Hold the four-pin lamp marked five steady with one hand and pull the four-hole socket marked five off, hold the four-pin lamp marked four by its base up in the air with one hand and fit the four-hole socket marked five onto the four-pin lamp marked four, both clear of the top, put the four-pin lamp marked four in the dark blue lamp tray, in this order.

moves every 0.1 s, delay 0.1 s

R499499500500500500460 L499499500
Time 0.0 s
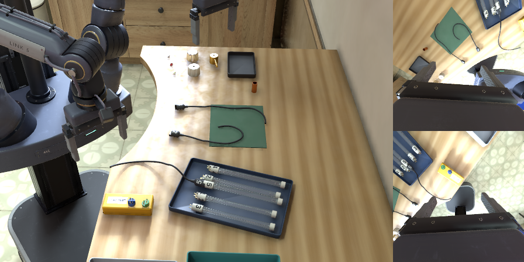C542 R446684437500600500420500440110e374603458 L513662523500600500420500440110e450599569

R502501501500499499460 L498501497500499500500
R507504503499498498460 L498505493501498501460
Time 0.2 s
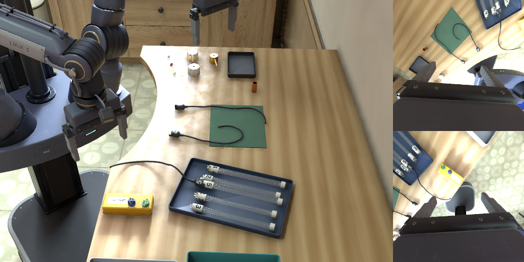C542 R447684437500600500420500440110e374603457 L513662522500600500420500440110e450599569

R516509507497495497500 L498511484502496503460
R526514511496492495460 L498518474503494504460
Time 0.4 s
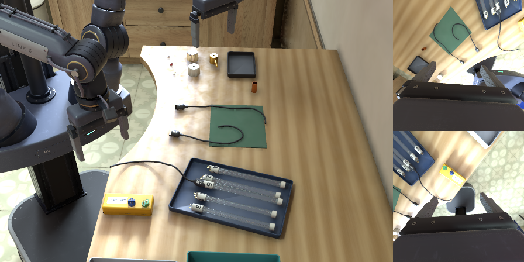C542 R450686439502600498422501437089e376603458 L513664519498600501422499438099e453599567

R536519514495490493460 L497525464503492505460
R542522515495489492460 L496528459504491506460
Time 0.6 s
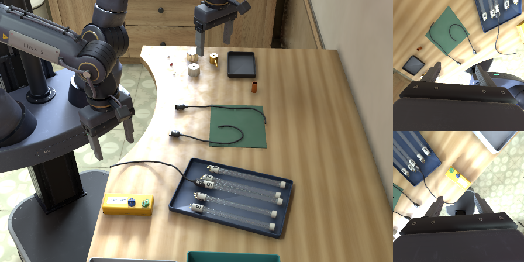C542 R456689441506600496426502433068e378604458 L513668513495600504425499434078e456599565

R545524517494488491463 L496530457504490507460
R545524518494487491500 L496531455504489507467
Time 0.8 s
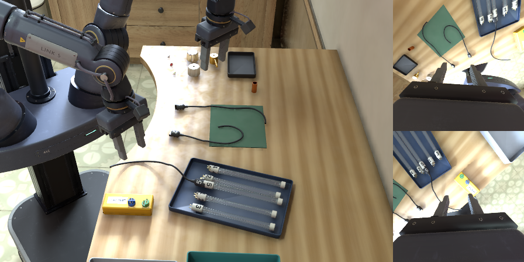C542 R466695444512599493432503427039e385606459 L512675504489599506430497429049e464601558

R545524518494486491500 L495531455504489506500
R546525518494487490500 L495531455504490506500
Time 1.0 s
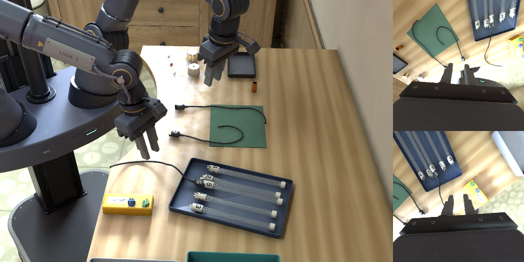C542 R476700448519598490440503420023e391609460 L511682494483598509436496423023e471603550

R544528517494487490500 L496531455504490507500
R541531516494487491500 L496531454504489507500
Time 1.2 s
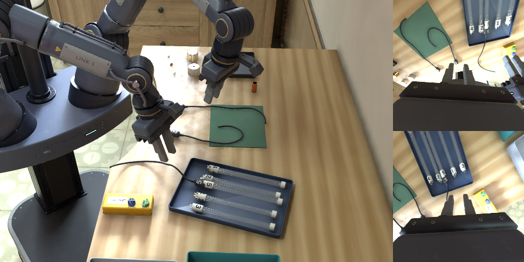C542 R488708452529595487451503413023e402615462 L510691482476597511444496417023e481610536

R533534512494487491500 L496531454504489507500
R522536508494488491500 L496531455504490507500
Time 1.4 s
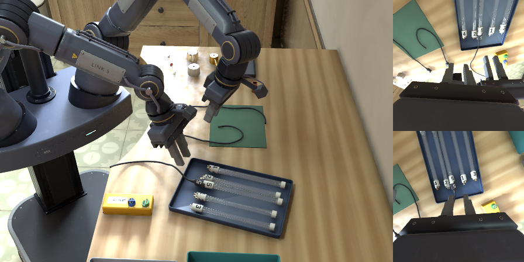C542 R495713455534593487457503410023e405618463 L510696474472595512450496414023e484613531

R511532505495491493500 L496533457504490506500
R503524502497494495500 L496536460504489506500
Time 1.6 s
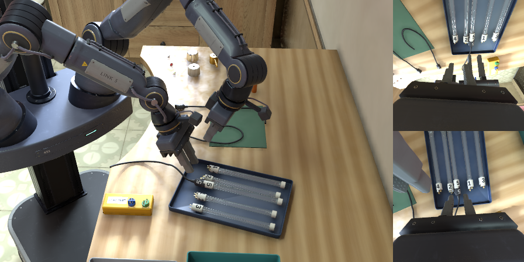C542 R499723456541590486466500406023e412623465 L509705462464592513459497409023e490625516

R499515500499496497500 L496539468504490506500
R499508500 L497539478503491506500
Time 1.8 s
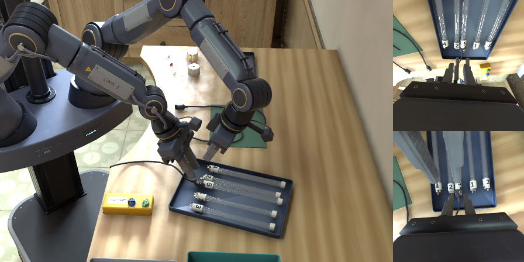C542 R500727456544589486469500405023e413625465 L508714454459590514466499406023e492634508

L498535487502492505500
L500526496502494503500
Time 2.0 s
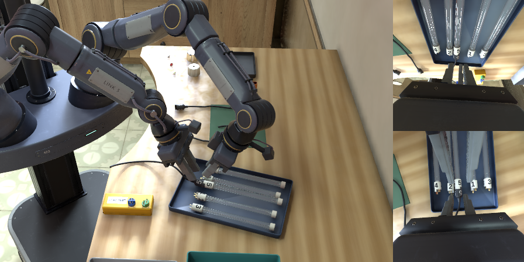C542 R500728456544589486470500405023e413625465 L508720451455588513471499404023e494638505

L499517499
L499508500500499500500
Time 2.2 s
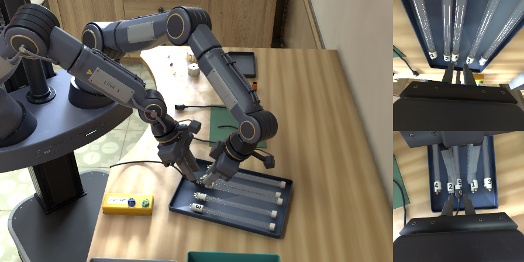C542 R500728456544589486470500405023e413625465 L508726450452587513474500403023e496644503

L499503500
hold
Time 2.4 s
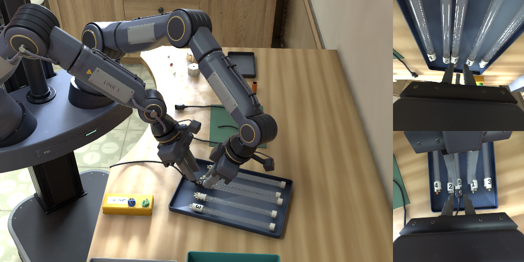C542 R500728456544589486470500405023e413625465 L508727450452587513475500403023e496644503

hold
hold
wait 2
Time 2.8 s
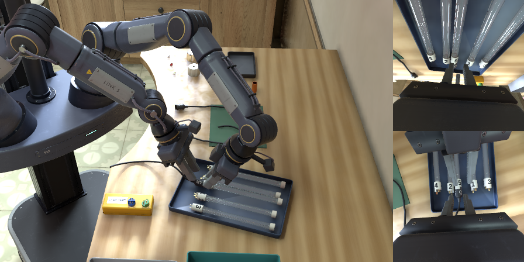C542 R500728456544589486470500405023e413625465 L508727450452587513475500403023e496644503

hold
R498499500 L498498501
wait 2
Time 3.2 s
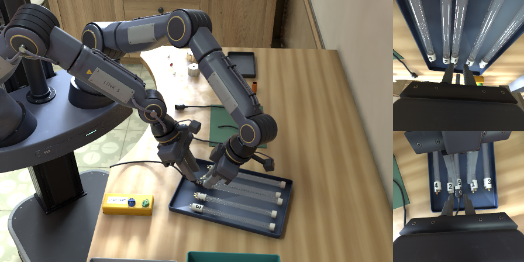C542 R499728456544589486470500405023e413625465 L508727450452587513475500403023e496644503

hold
R499500500499500499500
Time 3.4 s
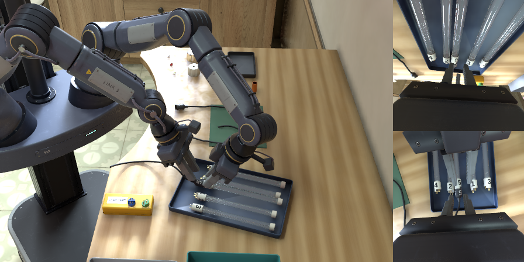C542 R499728456544589486470500405023e413625465 L508727450452587512475500403023e496644503

R500502500
R500506501
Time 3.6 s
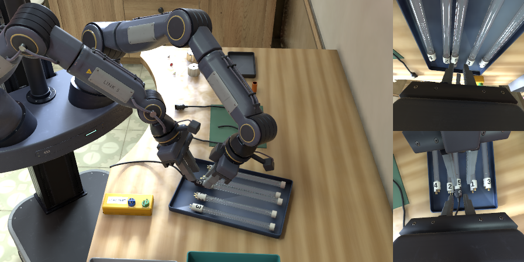C542 R500728456545588485470500405023e414625466 L508727450452587512475500403023e496644503

R500508501500501500500
R499509501
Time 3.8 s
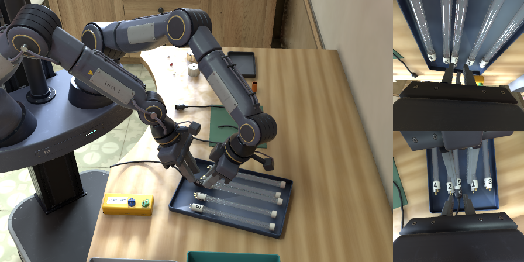C542 R500730456545588485469500405023e415626467 L508727450452587513475500403023e496644503

R499508500
R498507500
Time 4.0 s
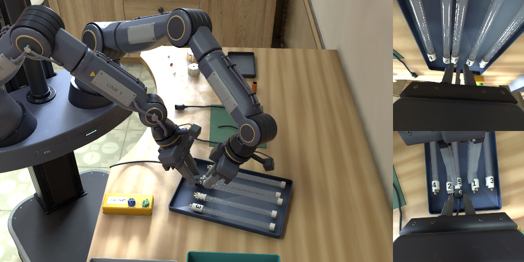C542 R500732456545588485469500405023e416627467 L508727450452587513475500403023e496644503

R498506500
R499504500
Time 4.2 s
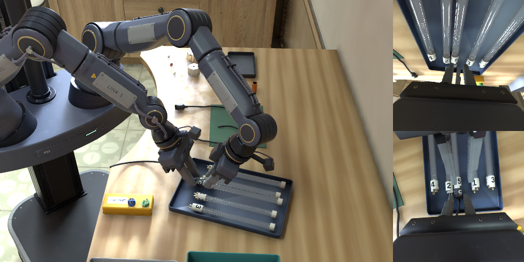C542 R500733456545588485469500405023e416627467 L508727450452587513475500403023e496644503

R499502499
R498500498500499499500
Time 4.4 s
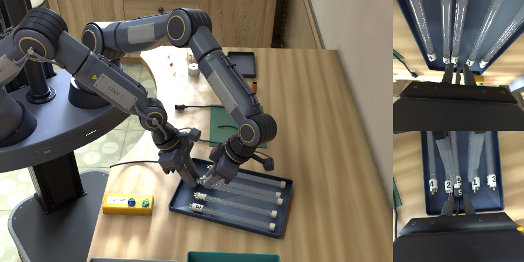C542 R500734456545588485469500405023e417628467 L508727450452587513475500403023e496644503

R497499497500498499500
R498498495500497500500
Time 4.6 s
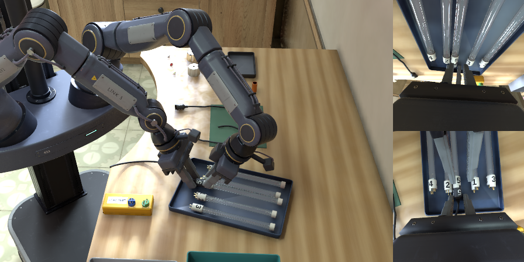C542 R499734455545588486470500405023e416628466 L508727450452587513475500403023e496644503

R498499494500497500500
R497500494500498500500
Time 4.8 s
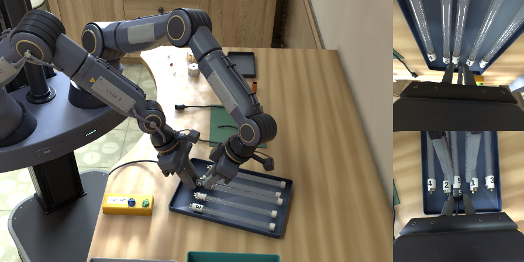C542 R499734454546588487472500404023e416628464 L508727450452587513475500403023e496644503

R497500496500498500500
hold
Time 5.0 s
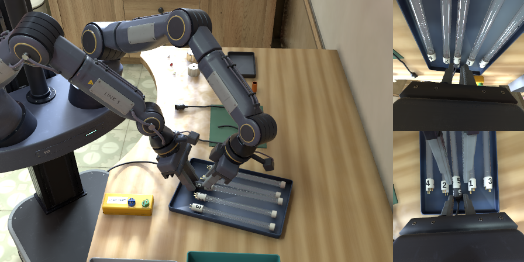C542 R499734453546588488474500403023e415628462 L508727450452587512475500403023e496644503

R498499499
hold
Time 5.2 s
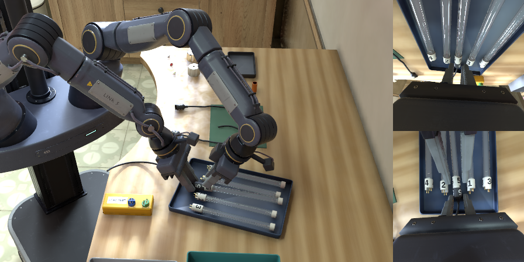C542 R499734453546588488474500403023e415628462 L508727450452587513475500403023e496644503

R499499500
hold
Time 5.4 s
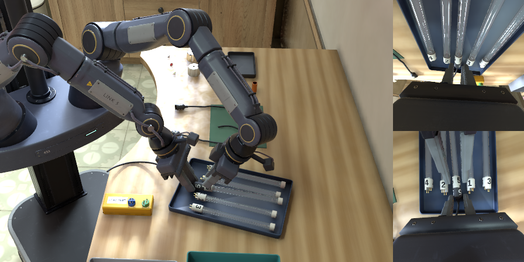C542 R499734453546588488474500403023e415628462 L508727450452587513475500403023e496644503

hold
hold
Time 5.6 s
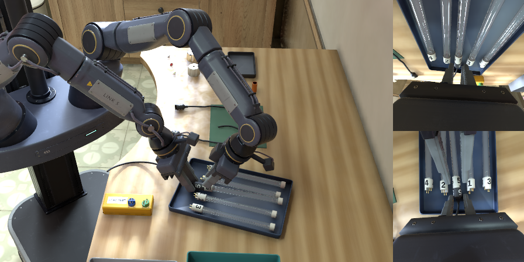C542 R499734453546588488474500403023e415628462 L508727450452587513475500403023e496644503

L499500500500499500500
R499499500 L499502500
L499506500
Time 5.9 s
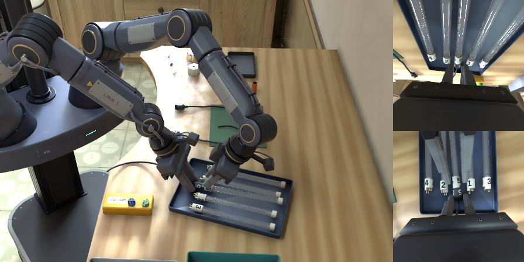C542 R499734453546588488474500403023e415628462 L508728450452587512476500403023e496644503

R501499499500499500500 L499509500
R503500499 L499509500
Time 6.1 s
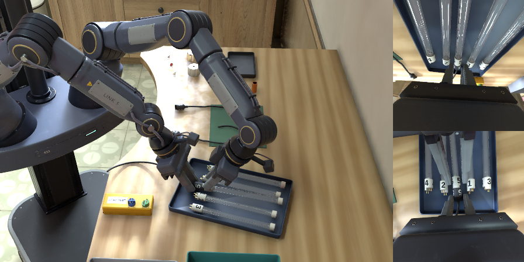C542 R499734453546588488475500403023e415629461 L508730450452587512476500403023e496645502

R504500499 L499509500
R505500500 L499507501
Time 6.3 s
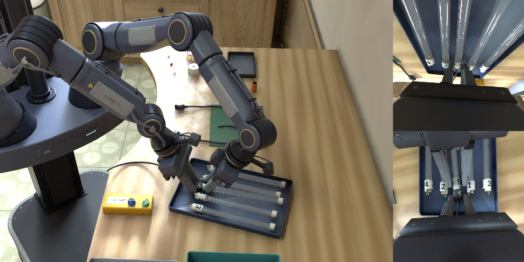C542 R500735452546588488475500403023e415629461 L508732450452587512475500403023e496646502

R505499499 L499505501500499500500
R503499499501499500500 L499503500
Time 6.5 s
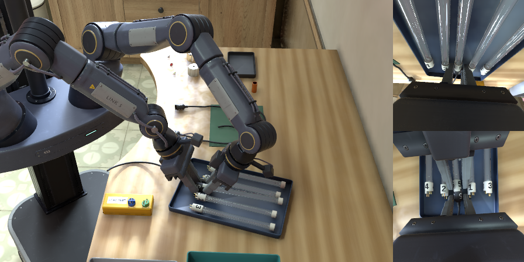C542 R502735452546588488475500403023e416631461 L508733450452587512476500403023e497647502

R501499500 L499502500
R500499500500500500500
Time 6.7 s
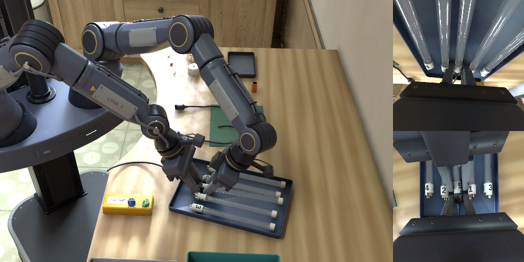C542 R502735452545588489476501403023e416631459 L508734450452587512476500403023e497648502

hold
hold
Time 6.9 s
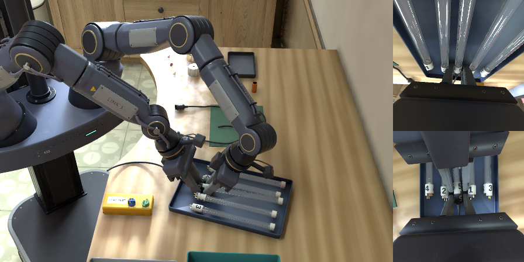C542 R502735452545588489476500403023e416631459 L508734450452587512476500403023e497648502

R499499500500500500477 L498499500500500500477
hold
hold
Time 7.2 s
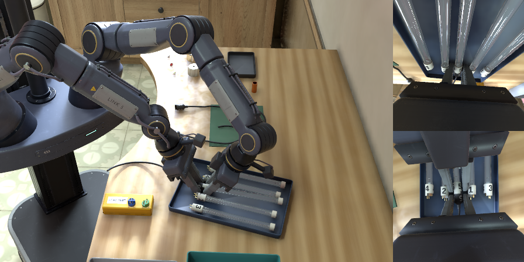C542 R502735452545588489475500403023e416631459 L508734450452587512476500403023e497648502

hold
L499499500
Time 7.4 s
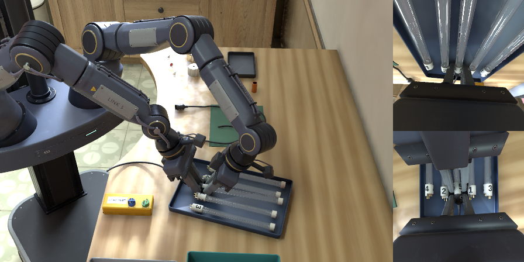C542 R502735452545589489475500403020e416631459 L508734450452587512476500403018e497648502

hold
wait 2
R498497501500500501500 L499496500500500501500
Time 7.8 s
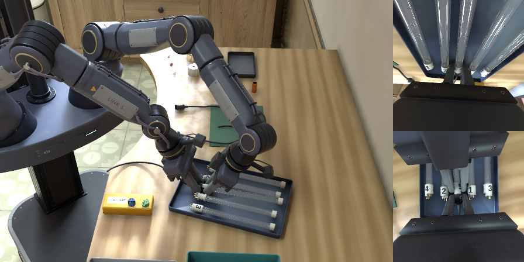C542 R502735452545589489475500403019e416631459 L508734450452587512476500403018e497648502

R498494501501500502500 L499494500500500502500
R497493501501500503500 L499493500500500503500
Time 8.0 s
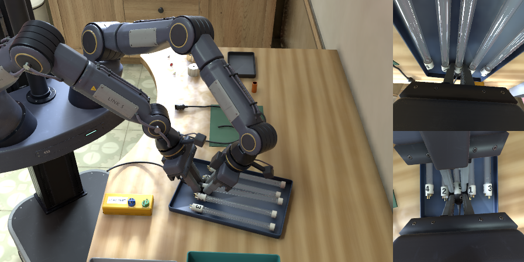C542 R502734452544589489475500403019e416631459 L508734450451586512476500403018e497648502

R496493501501500503500 L499493499500500503500
R493495502
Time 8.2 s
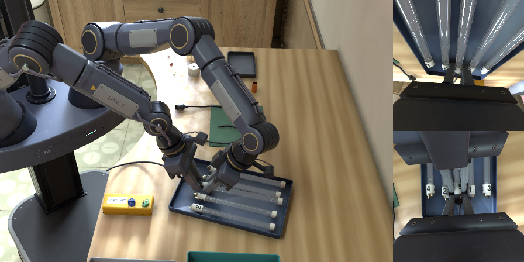C542 R502732452542590490475500403019e415631458 L508732450448584513476500403018e497649501

R490498503
R487499504
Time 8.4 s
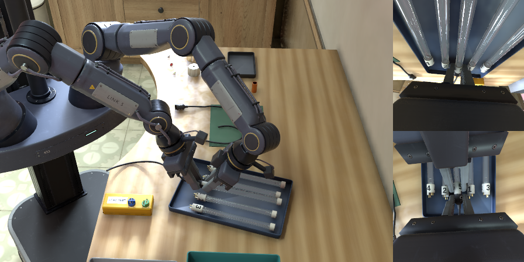C542 R501732452542590490475500403019e415630458 L507732450447584513475500403018e497649501

R485499505
R483499505
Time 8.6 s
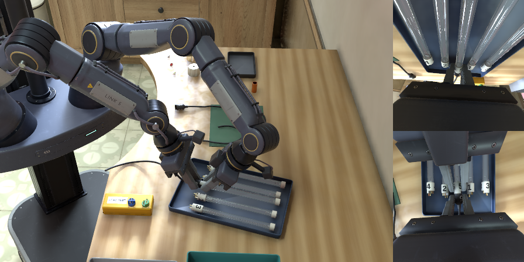C542 R499732452543590489475500403019e414629459 L506732451446583514475500403018e497649501

R485498505
R492497502
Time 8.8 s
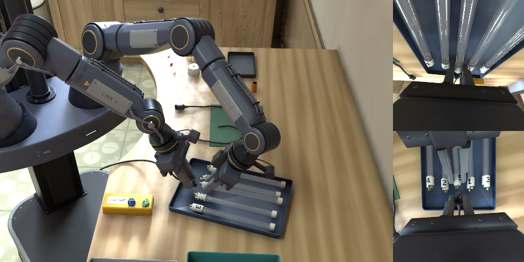C542 R496732454541590490475501403019e412627459 L508732450448584512476499403018e497649501

R495499501
hold
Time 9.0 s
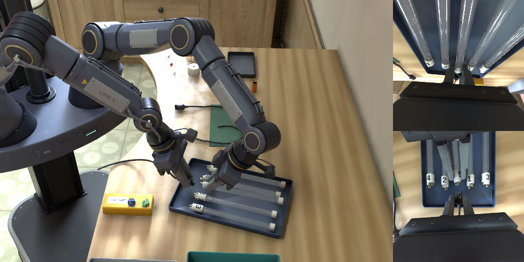C542 R495732454541591490475501403019e412626459 L508732450448584512476499403018e497649501

hold
hold
R499495500 L499501501500500499500
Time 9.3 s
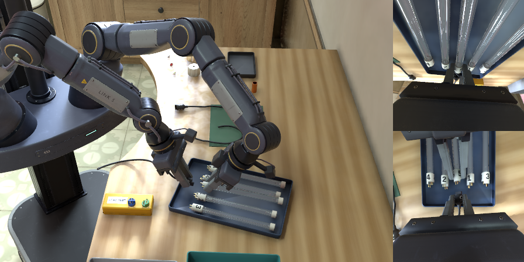C542 R495732454541591490475501403019e412626460 L508732450448584512476499403018e497649501

R499490500 L499504500500500497500
R498482500499499500500 L498504500499501497500
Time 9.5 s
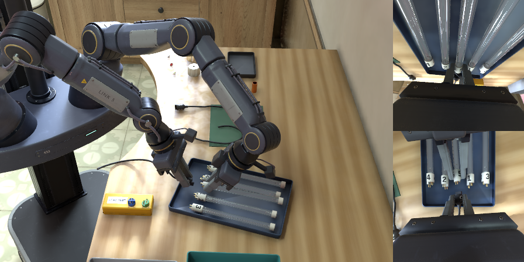C542 R495731454541591490475500403019e412626459 L508732450448585512476500403018e497649501

R497475499 L498504500499501497510
R495470497497497500500 L499502500500500498504
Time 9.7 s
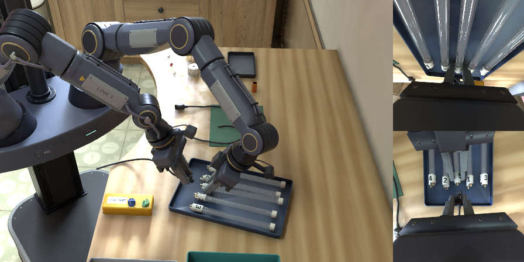C542 R495726454541590490476500403019e409622459 L508734450451586512475500403018e497648501

R492470494493495500500 L499500499500500499500
R489472491490492500500
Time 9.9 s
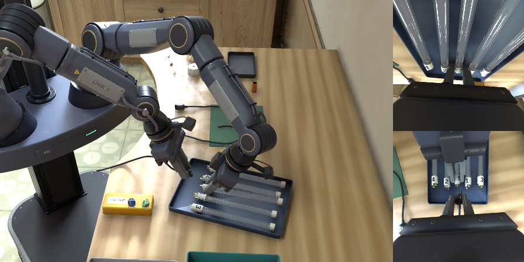C542 R494719453542590488479497402019e405619460 L508734450452587512475500403018e497648501

R486475488487490500500
R485476486485488500500
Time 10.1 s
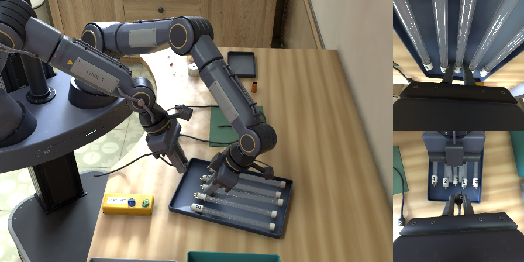C542 R492715451542589485484491402019e403617461 L508734450452587512475500403022e497648501

R485476487485488500500
R485477486485488500500 L498498501
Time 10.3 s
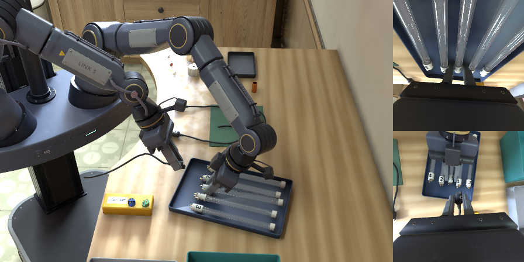C542 R488708447545587477495477403019e397611464 L508734450452587512475500403022e497648501

R485477486485488500500 L498495501
R484476486485488500500e479487502 L499488500
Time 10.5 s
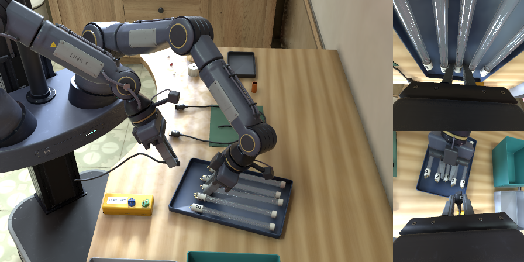C542 R485704444547584472504466406019e392608465 L508734450452587512475500403022e497648501

R484476487485489500500 L499481500
R484476486485488500500 L500478502
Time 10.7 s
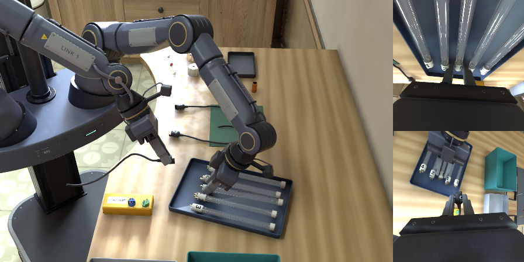C542 R482698441550580467512455411019e387605466 L508731450452587512475500403022e496646502

R486476487486488500500 L500480507
R486477487486489500500 L502486514500501500500
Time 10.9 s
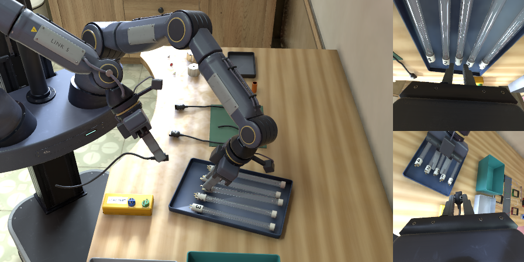C542 R479694439552577464518448416019e385604467 L508727450452587512475500403022e496644503

R487478488487490500500 L504493522500502501500
R489483491489492500500 L507500529500503501500
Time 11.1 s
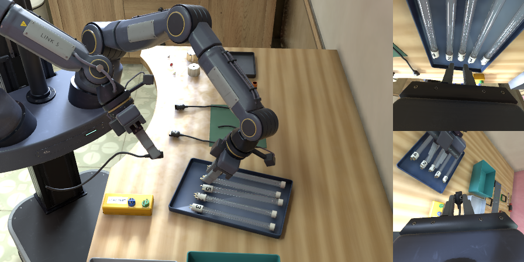C542 R477689436555573460525440424019e380601467 L508724453452587512475500403022e496641505

R493488494493495500500 L507504530501503501500
R496493497496497500500 L505505525501502501500
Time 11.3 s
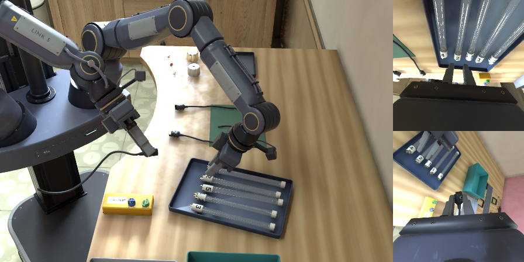C542 R474685434558569458531433433019e375600468 L511724461451586514472500404022e497639510

L504505517500502501500
L501503509
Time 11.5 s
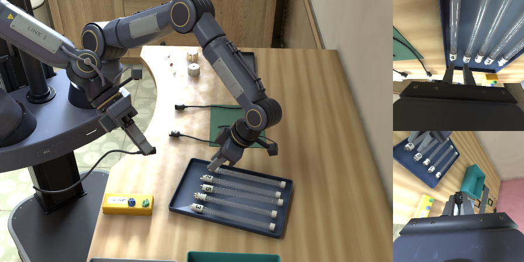C542 R474684433559568457532431435019e375599468 L512726466451586515471500404022e498639512

hold
L499499501
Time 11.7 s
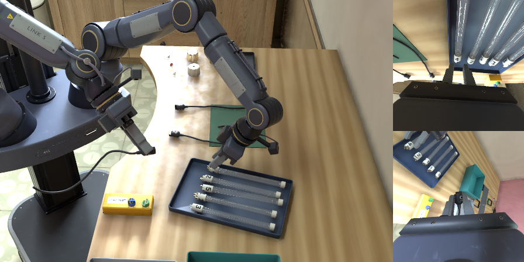C542 R474684433559568457532431435019e375599468 L512726467451586515470499405022e499639512

hold
hold
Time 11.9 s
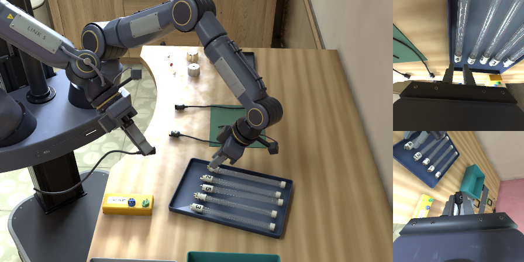C542 R474684433559568457532431435019e375599468 L512726467451586515470499405022e499638512

hold
hold
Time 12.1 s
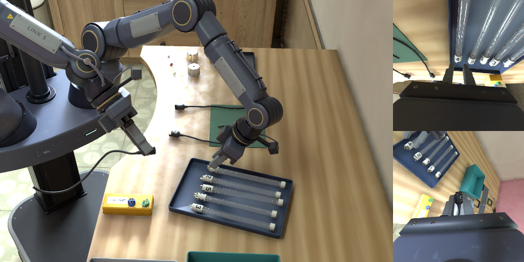C542 R474684433559568457532431435019e375599468 L512726467451586515470500405022e499638512

L499501500
L500504501
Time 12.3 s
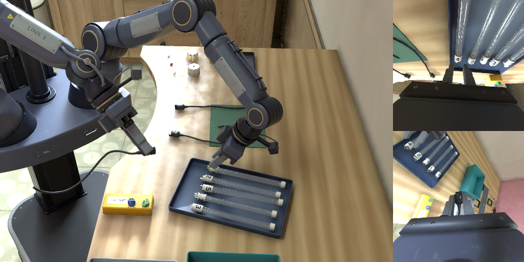C542 R474684433559568457532431435019e375599468 L512726467451586515470500405022e499638512

L500508501501500499500
L500511500
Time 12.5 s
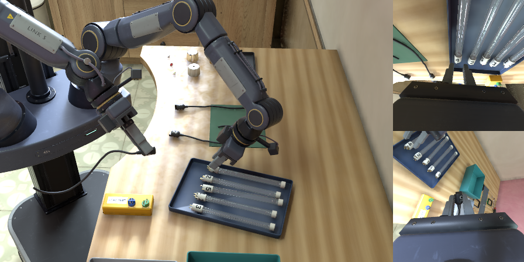C542 R474684433559568457532431435019e375599468 L513728467451586515470500405022e499640512

L499510500
L499509501
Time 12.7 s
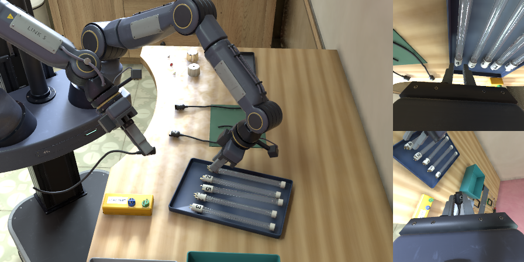C542 R474684433559568457532431435019e375599468 L513731467451586516470501405022e499641511

L499507500
L499506500
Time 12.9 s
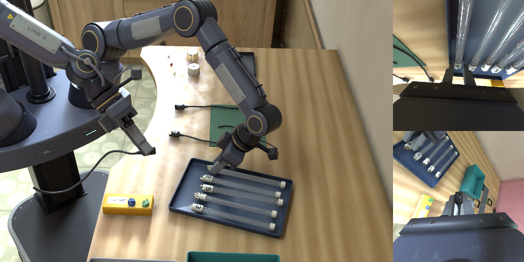C542 R474684433559568457532431435019e375599468 L513732467451586516470501405022e499641511

L499503500e503505502
L499501501
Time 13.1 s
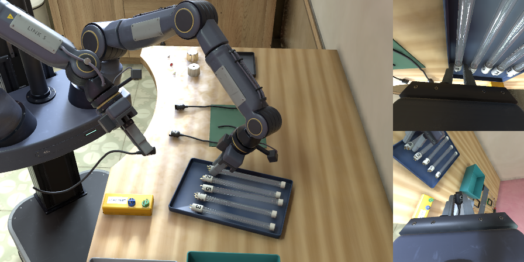C542 R474684433559568457532431435019e375600468 L513734467451586516470501405022e500643511

L499500501
hold
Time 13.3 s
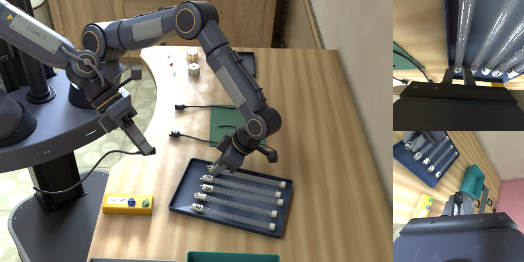C542 R474684433559568457532431435019e375600468 L513734467451586516470501405022e500643511

L499499500500500500478
hold
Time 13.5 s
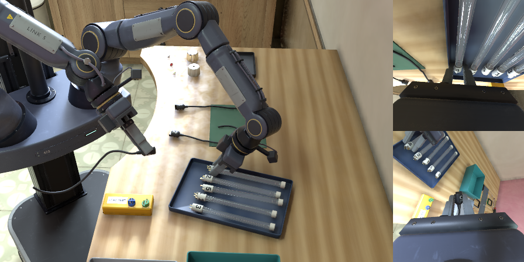C542 R474684433559568457532431435019e375600468 L513734467451586516470501405022e500643511

hold
hold
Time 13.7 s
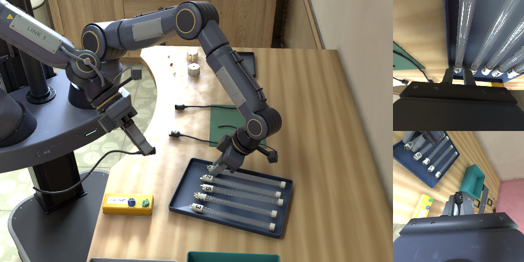C542 R474684433559568457532431435019e375600468 L513734467451586516470501405018e501643511

hold
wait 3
L499495500
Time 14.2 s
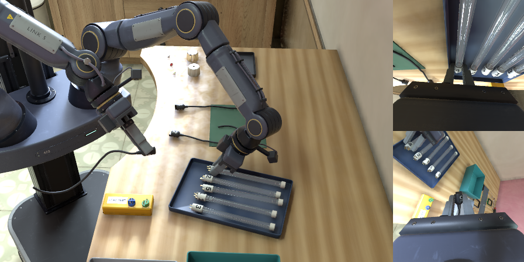C542 R474684433559568457532431435019e375600468 L513734467451586516470501405018e501643511

L499488500
L498478500
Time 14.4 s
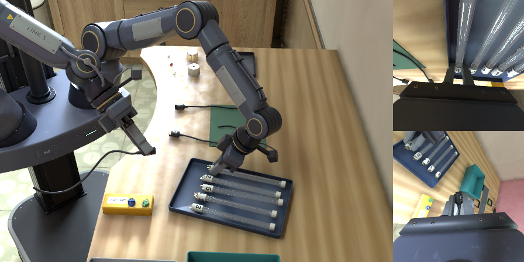C542 R474684433559568457532431435019e375600468 L513733467451586516470501405018e500643511

L497470499
L495466496501497501500
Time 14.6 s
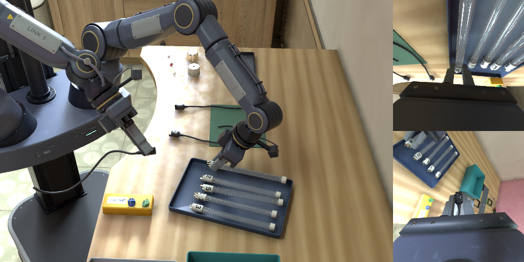C542 R474684433559568457532431435019e375600468 L512726467451586516470500405018e499639513

L491465492502494501500
L486467485504490502500
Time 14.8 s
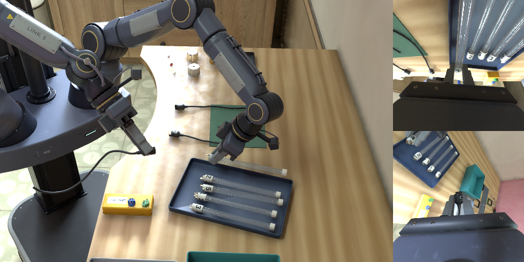C542 R474684433559568457532431435019e375600468 L512720466450585515473501404018e498637513

L481468479505486503500
L477468475505483503500
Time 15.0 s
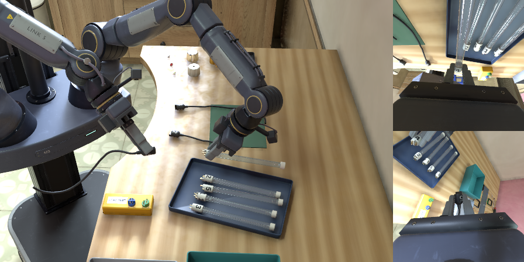C542 R474684433559568457532431435019e375600468 L507712461447584513484505401018e495634512

L475467474505482503500
L475467474506483503500
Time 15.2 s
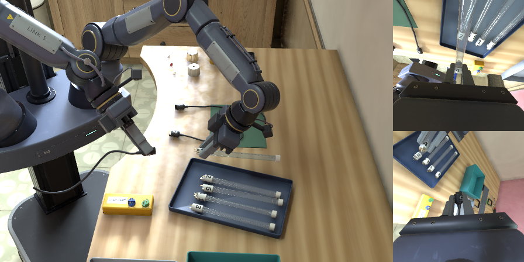C542 R474684433559568457532431435019e375600468 L503706456444583509495508400018e494632512

L476468474506483503500
R500499501 L475469475505483503500
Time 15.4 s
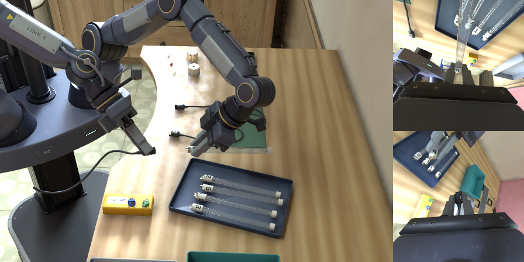C542 R474684433559568457532431435019e375600468 L497697449441581505511514402018e490629509

L475469475505483503500
R500499501 L477475479504486502500
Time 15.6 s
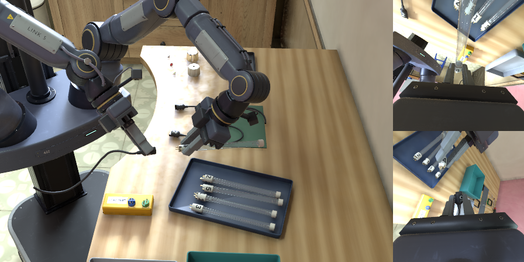C542 R474684433559568457532431435019e375600468 L491691444439579500523518404018e487627509

R500500500 L480481484503490502500
L486489490502495501500
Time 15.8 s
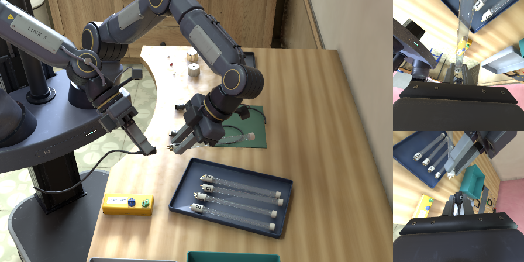C542 R474684433559568457532431435019e375600468 L487687440438578497530521407018e485625508

L493495495501498500500
R500499501 L496498498500499500500
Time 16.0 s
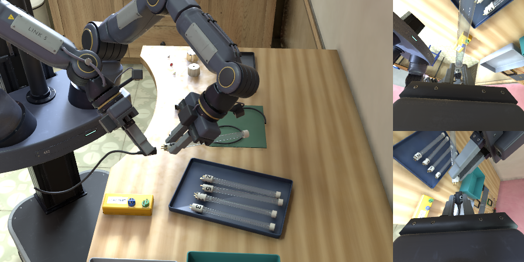C542 R474684433559568457532431435019e375600468 L485685438438578497532522408018e484625507

hold
R499499501 L498499501
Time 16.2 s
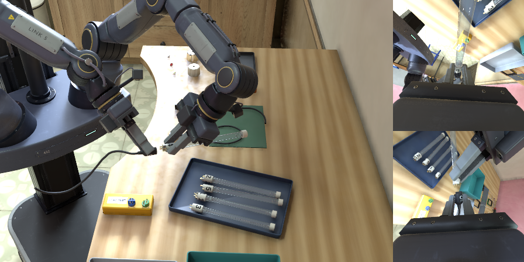C542 R474684433559568457532431435019e375600468 L485685438438578497532522408018e484625508

hold
hold
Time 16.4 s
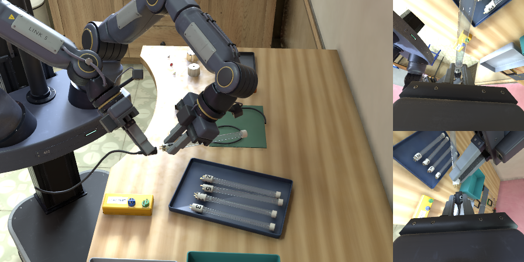C542 R474684433559568457532431435019e375600468 L485685438438578497532522408018e484624508

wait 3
R499500501501500500500
R499500502
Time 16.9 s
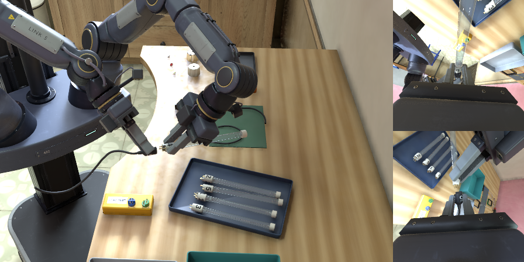C542 R474684433559568457532431435019e375600468 L485685438438578497532522408018e484624508

R500500502501500500500
R502500503
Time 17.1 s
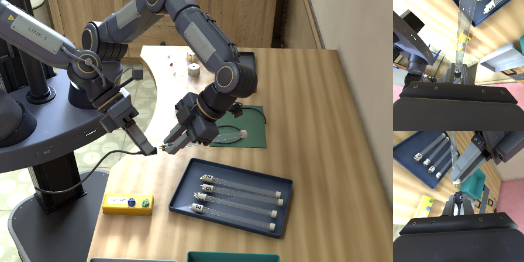C542 R474684433559569458532432434019e375600468 L485685438438578497532522408018e484624508

R504500503
R506500503
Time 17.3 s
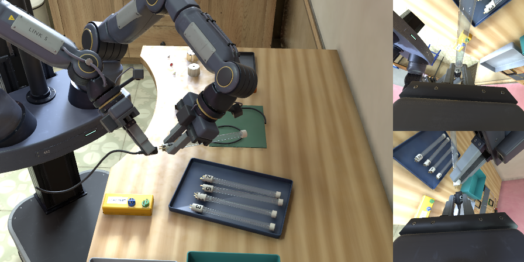C542 R475685434559569458532432434019e376600468 L485685438438578497532522408018e484624508

R506500503
R506500504
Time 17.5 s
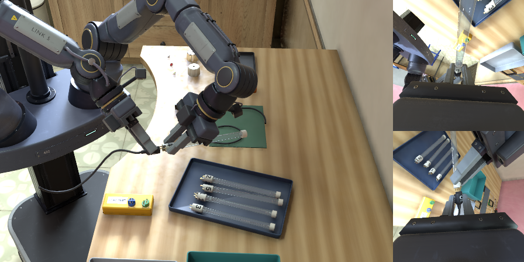C542 R477685435559569458532432434019e377601468 L485685438438578496532521408018e484624508

R507500504
R508500504
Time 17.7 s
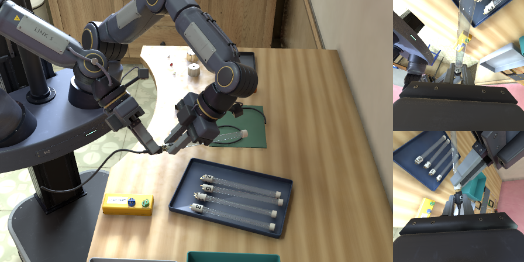C542 R478685435559569458532432434019e378601468 L485685438438578497532522408018e484624508

R508500504
R509500505
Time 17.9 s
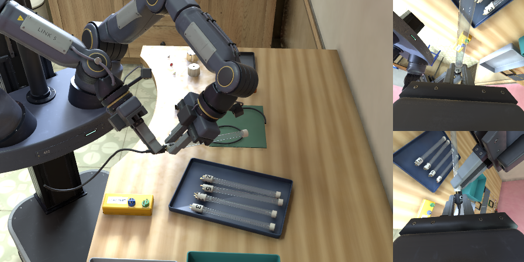C542 R479685435558569458532432434019e379601468 L486686439438579497533522408018e484624508

R510500505
R511500506
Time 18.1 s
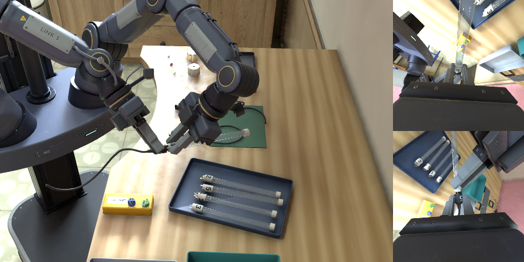C542 R480685436558569457532432434019e381602469 L487686439439579497533522408018e484624508

R512500507
R511500507
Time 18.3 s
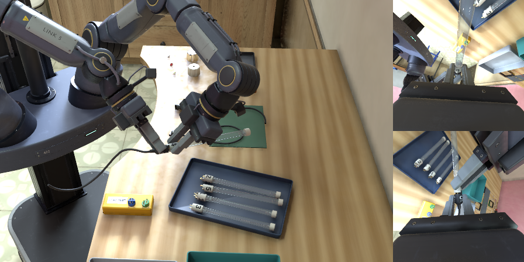C542 R481685436557570457532432434019e382602469 L487686439439579497533521408018e484624508

R510499506
R510499506
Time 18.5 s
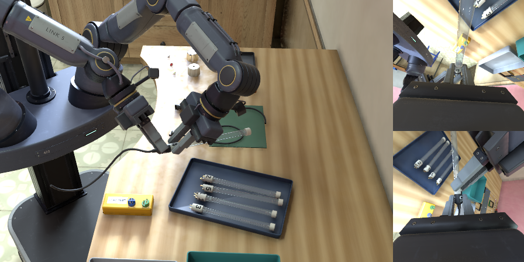C542 R482686436557570456532432433019e383602469 L487686439440580497534521408018e484624508

hold
R508499505
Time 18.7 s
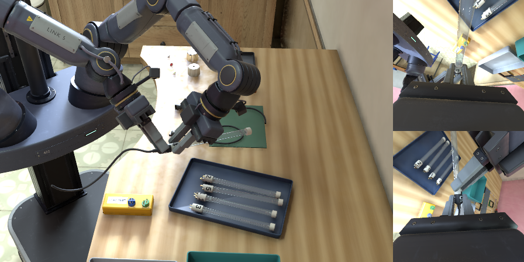C542 R482686436557570456532433433019e383603469 L488686439440580496534521408018e484624508

R506499505
R503498504
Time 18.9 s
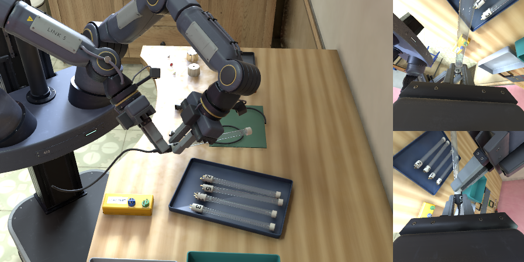C542 R482686436557570456532433433019e383602469 L488686439440580496534521408018e484624508

R499498502
R495498500
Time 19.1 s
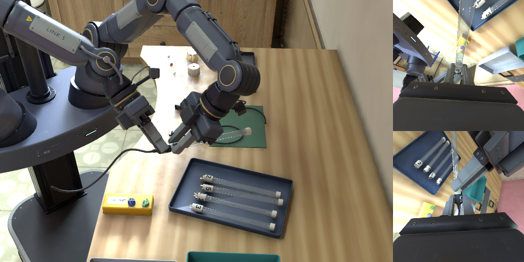C542 R482685436557570456532433433019e383602469 L487686439440580496534521408018e484624508

R492498499
R493498499
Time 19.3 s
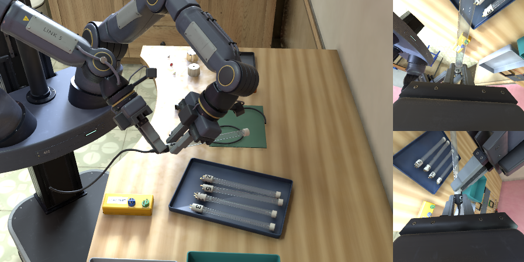C542 R480685436558569457532433433019e380601468 L485685439438579496533521408018e484624508

R494498499 L498499500
R495499499
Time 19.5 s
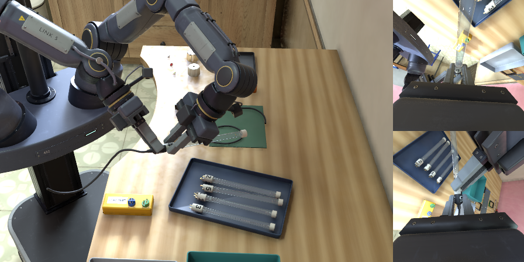C542 R479685436559569458532433433019e379601468 L484685438438578496532521408018e484624508

hold
hold
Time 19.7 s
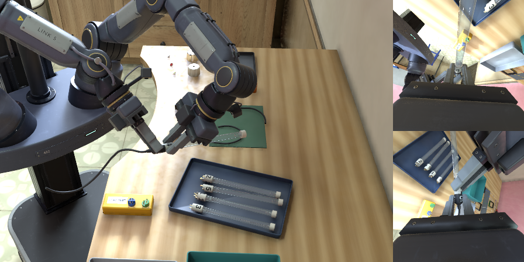C542 R479685435559569458532433433019e379601468 L484685438437578496532521408018e484624508

hold
hold
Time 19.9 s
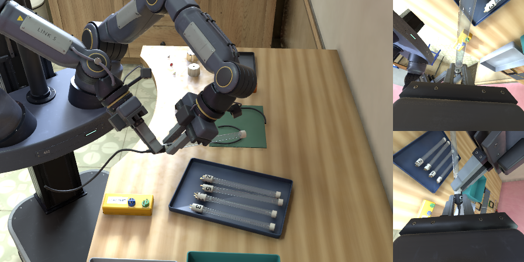C542 R479685435559569458532433433019e379601468 L484685438437578496532521408018e484624508

R499499500500500500510
R500499501500500500509
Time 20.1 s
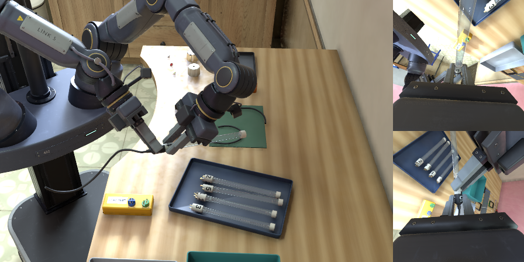C542 R479685435559569458532433433019e379601468 L484685438437578496532521408018e484624508

R500500501
hold
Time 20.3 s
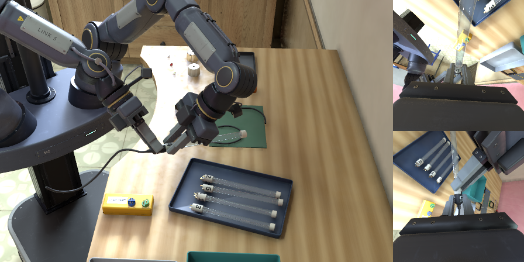C542 R479685436559569458532433433019e380601468 L485685438438578496532521408018e484624508

hold
hold
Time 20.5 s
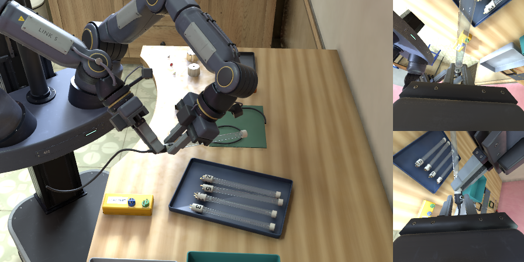C542 R479685436559569458532433433028e380601468 L485685438438578497532521408018e484624508

hold
hold
R496496502
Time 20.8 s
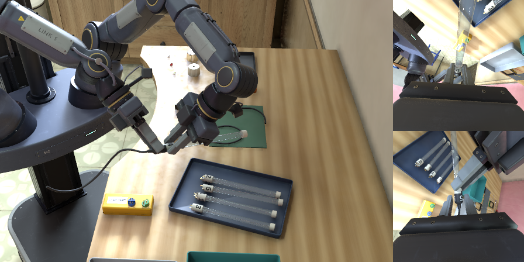C542 R479685436559569458532433433028e380601468 L485685438438578497532521408018e484624508

R492491505
R487485509 L499500502
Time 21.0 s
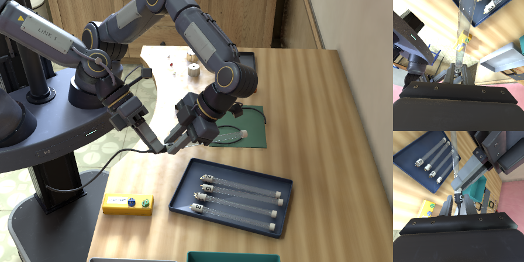C542 R479685436559569458532433433028e379601468 L485685438438578497532522408018e484624508

R482480512 L501502503499501500500
R480479510 L506507509498504499500
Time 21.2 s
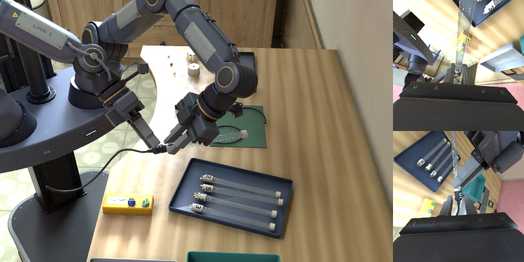C542 R475680438559569458532433433028e372599469 L485686439438578497532521408018e484624508

R479482505 L511514515498508499500
R479486499 L518522523497512498500
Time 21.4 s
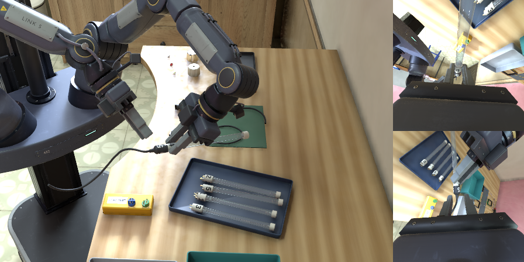C542 R471676440559569458532432434028e366598469 L487688441438578498528519406018e486625509

R480489493 L523528529496514498500
R480491490 L526532532495516497500
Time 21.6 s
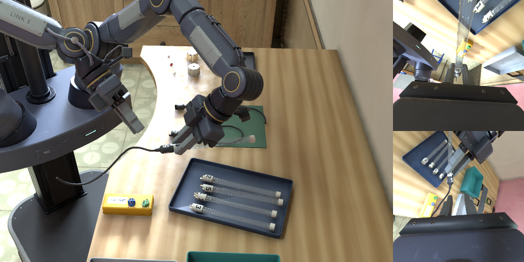C542 R467673439559569458532432434028e361597468 L492694446439579502519517403018e488627510

R481492490 L526533532494517497500
R484494492 L526534532494517497500
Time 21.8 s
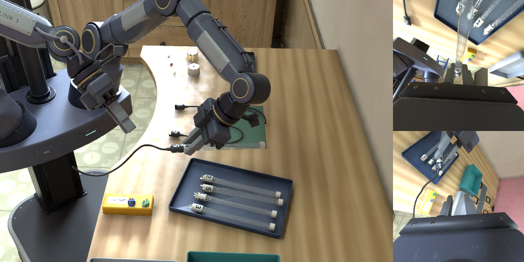C542 R462671437559569458532433434028e356597467 L498701453441581506507512401018e491629512

R489495494 L525535531495516497500
R493497496 L521538526495516497500
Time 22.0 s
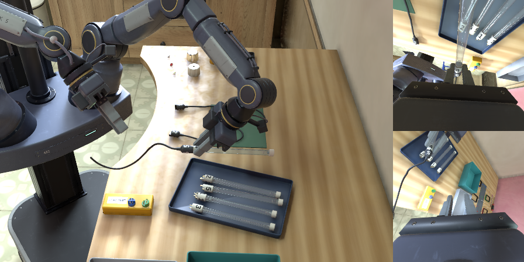C542 R459670435559569458532433434028e353597467 L504709460443582510494508400018e494632513

L515537519495516497500
R498499500 L509531511496513497500
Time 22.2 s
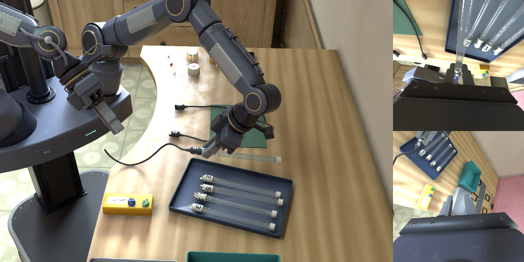C542 R458670435559569458532433433028e353597467 L508718465446583513482504402018e497635513

L504526505497510498500
L503520500498506499500
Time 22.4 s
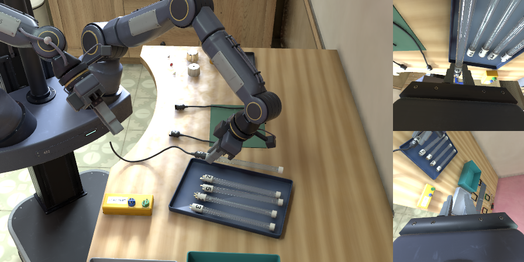C542 R458670435559569458532433433028e352597467 L510724467449585516473502404018e498638512

L504515498499502499500
L506512498
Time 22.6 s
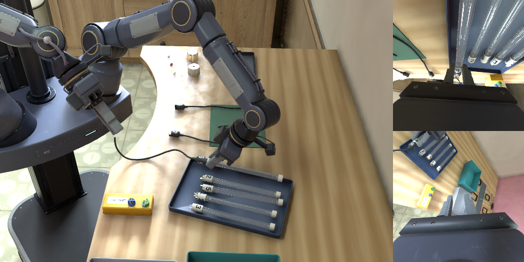C542 R458670435559569458532433433028e352597467 L511728467450585516470500405018e499640511

L507509498
L506506498
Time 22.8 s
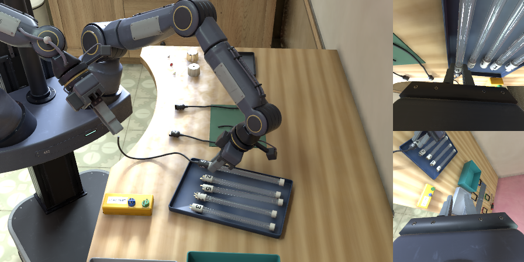C542 R458670435559569458532433433028e352597467 L513731466450585516470501405018e500643510

L504504499
L501502500
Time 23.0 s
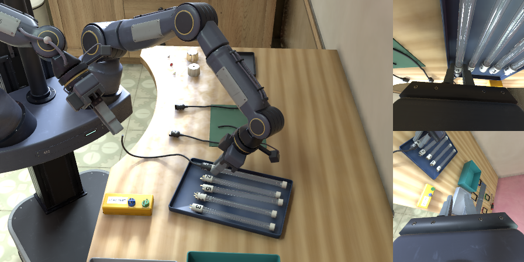C542 R458670435559569458532433433028e352597467 L514733466450585516470500405018e500644509

hold
hold
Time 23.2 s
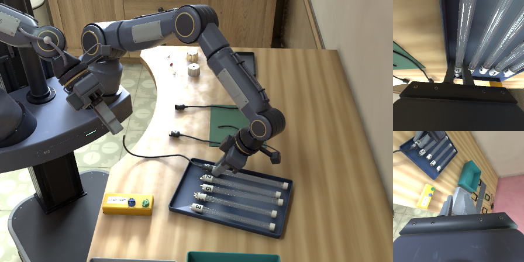C542 R458670435559569458532433433028e352597467 L514733466450585516470501405018e500645509

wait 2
L499499500500501500510
L499499500500501500505
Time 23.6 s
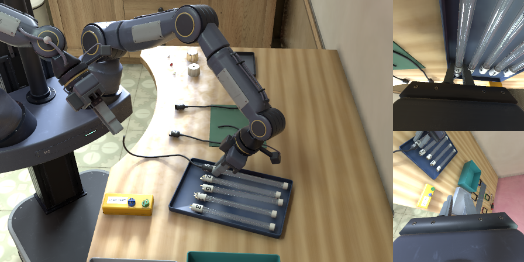C542 R458670435559569458532433433028e352597467 L514733466450585517469501405018e500645509

hold
hold
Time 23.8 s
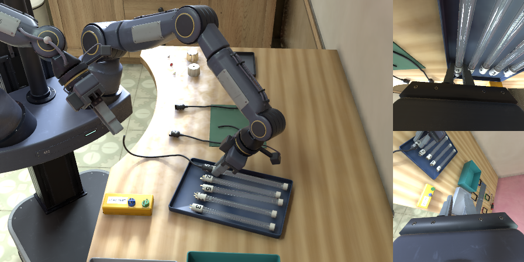C542 R458670435559569458532433433028e352597467 L514733466450585517469501405023e500645509

hold
L499496501
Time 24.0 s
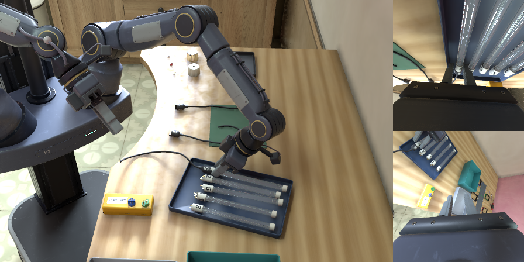C542 R458670435559569458532433433028e352597467 L514733466450585517469501405023e500645509

L499491501
L499484500
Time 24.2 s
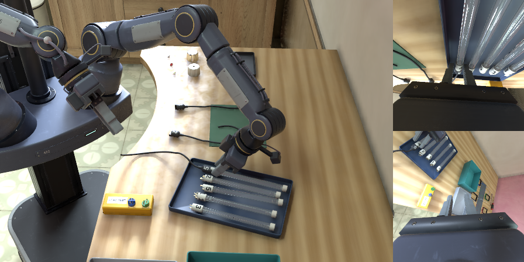C542 R458670435559569458532433433028e352597467 L514731466450585517469501405023e500644510

L499478500
L500472500
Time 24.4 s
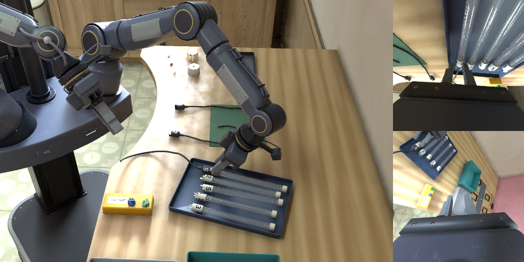C542 R458670435559569458532433433028e352597467 L514728466450585517469501405023e499643510

L502467499e498490507
L505465498e498493504
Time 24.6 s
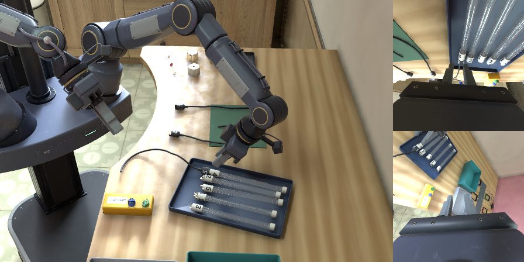C542 R458670435559569458532433433028e352597467 L514722466450585517469501405023e498640511

L509464498
L513465496
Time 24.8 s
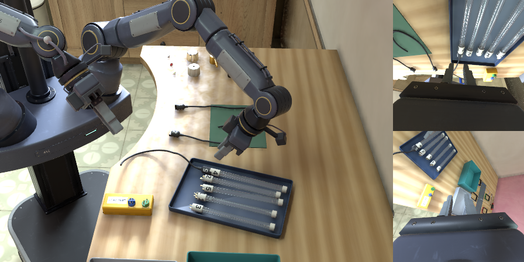C542 R458670435559569458532433434028e353597467 L516714465450585517469500405023e498638512

L515467495
L513474496
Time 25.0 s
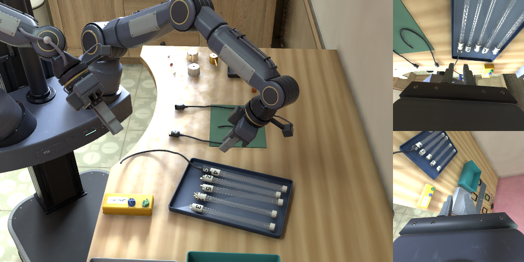C542 R458670435559569458532433433028e353597467 L520705464450585517469500405023e497639510

L511480497
L507487498
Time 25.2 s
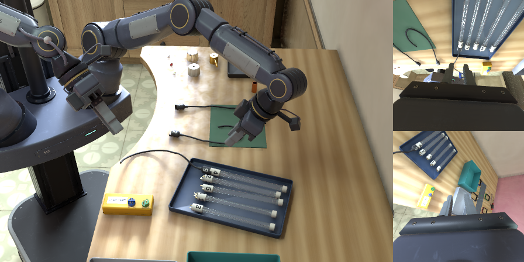C542 R458670435559569458532433433028e353597467 L523700463450585517469500405023e498641509

L503493499
hold
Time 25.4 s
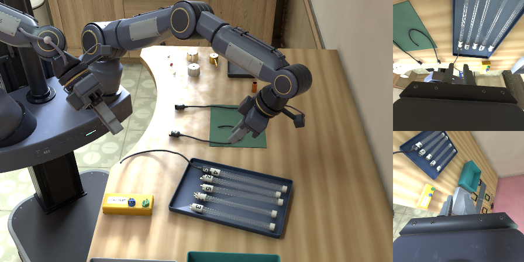C542 R458670435559569458532433433028e353597467 L524699462450585517469500405023e498641508

hold
hold
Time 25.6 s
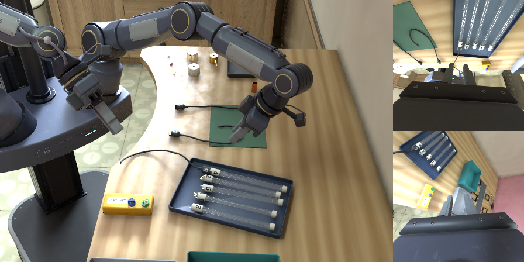C542 R458670435559569458532433433028e353597467 L524699462450585517469501405023e498642508

hold
hold
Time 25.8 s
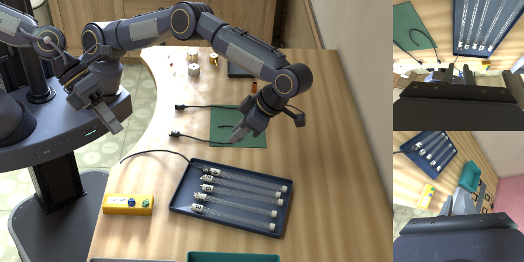C542 R458670435559569458532433433028e353597467 L524699462450585517469501405023e498642508

hold
hold
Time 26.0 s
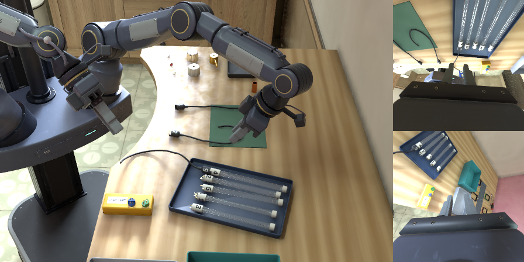C542 R458670435559569458532433433028e353597467 L524699462450585517469501405023e498642508

hold
hold
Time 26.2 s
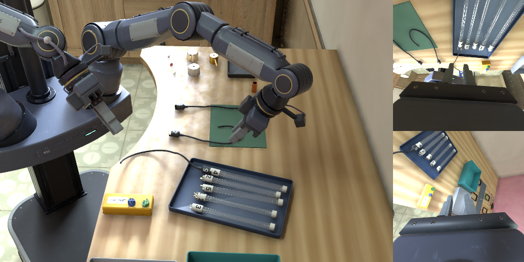C542 R458670435559569458532433433028e353597467 L524699462450585517469501405023e498642508

done
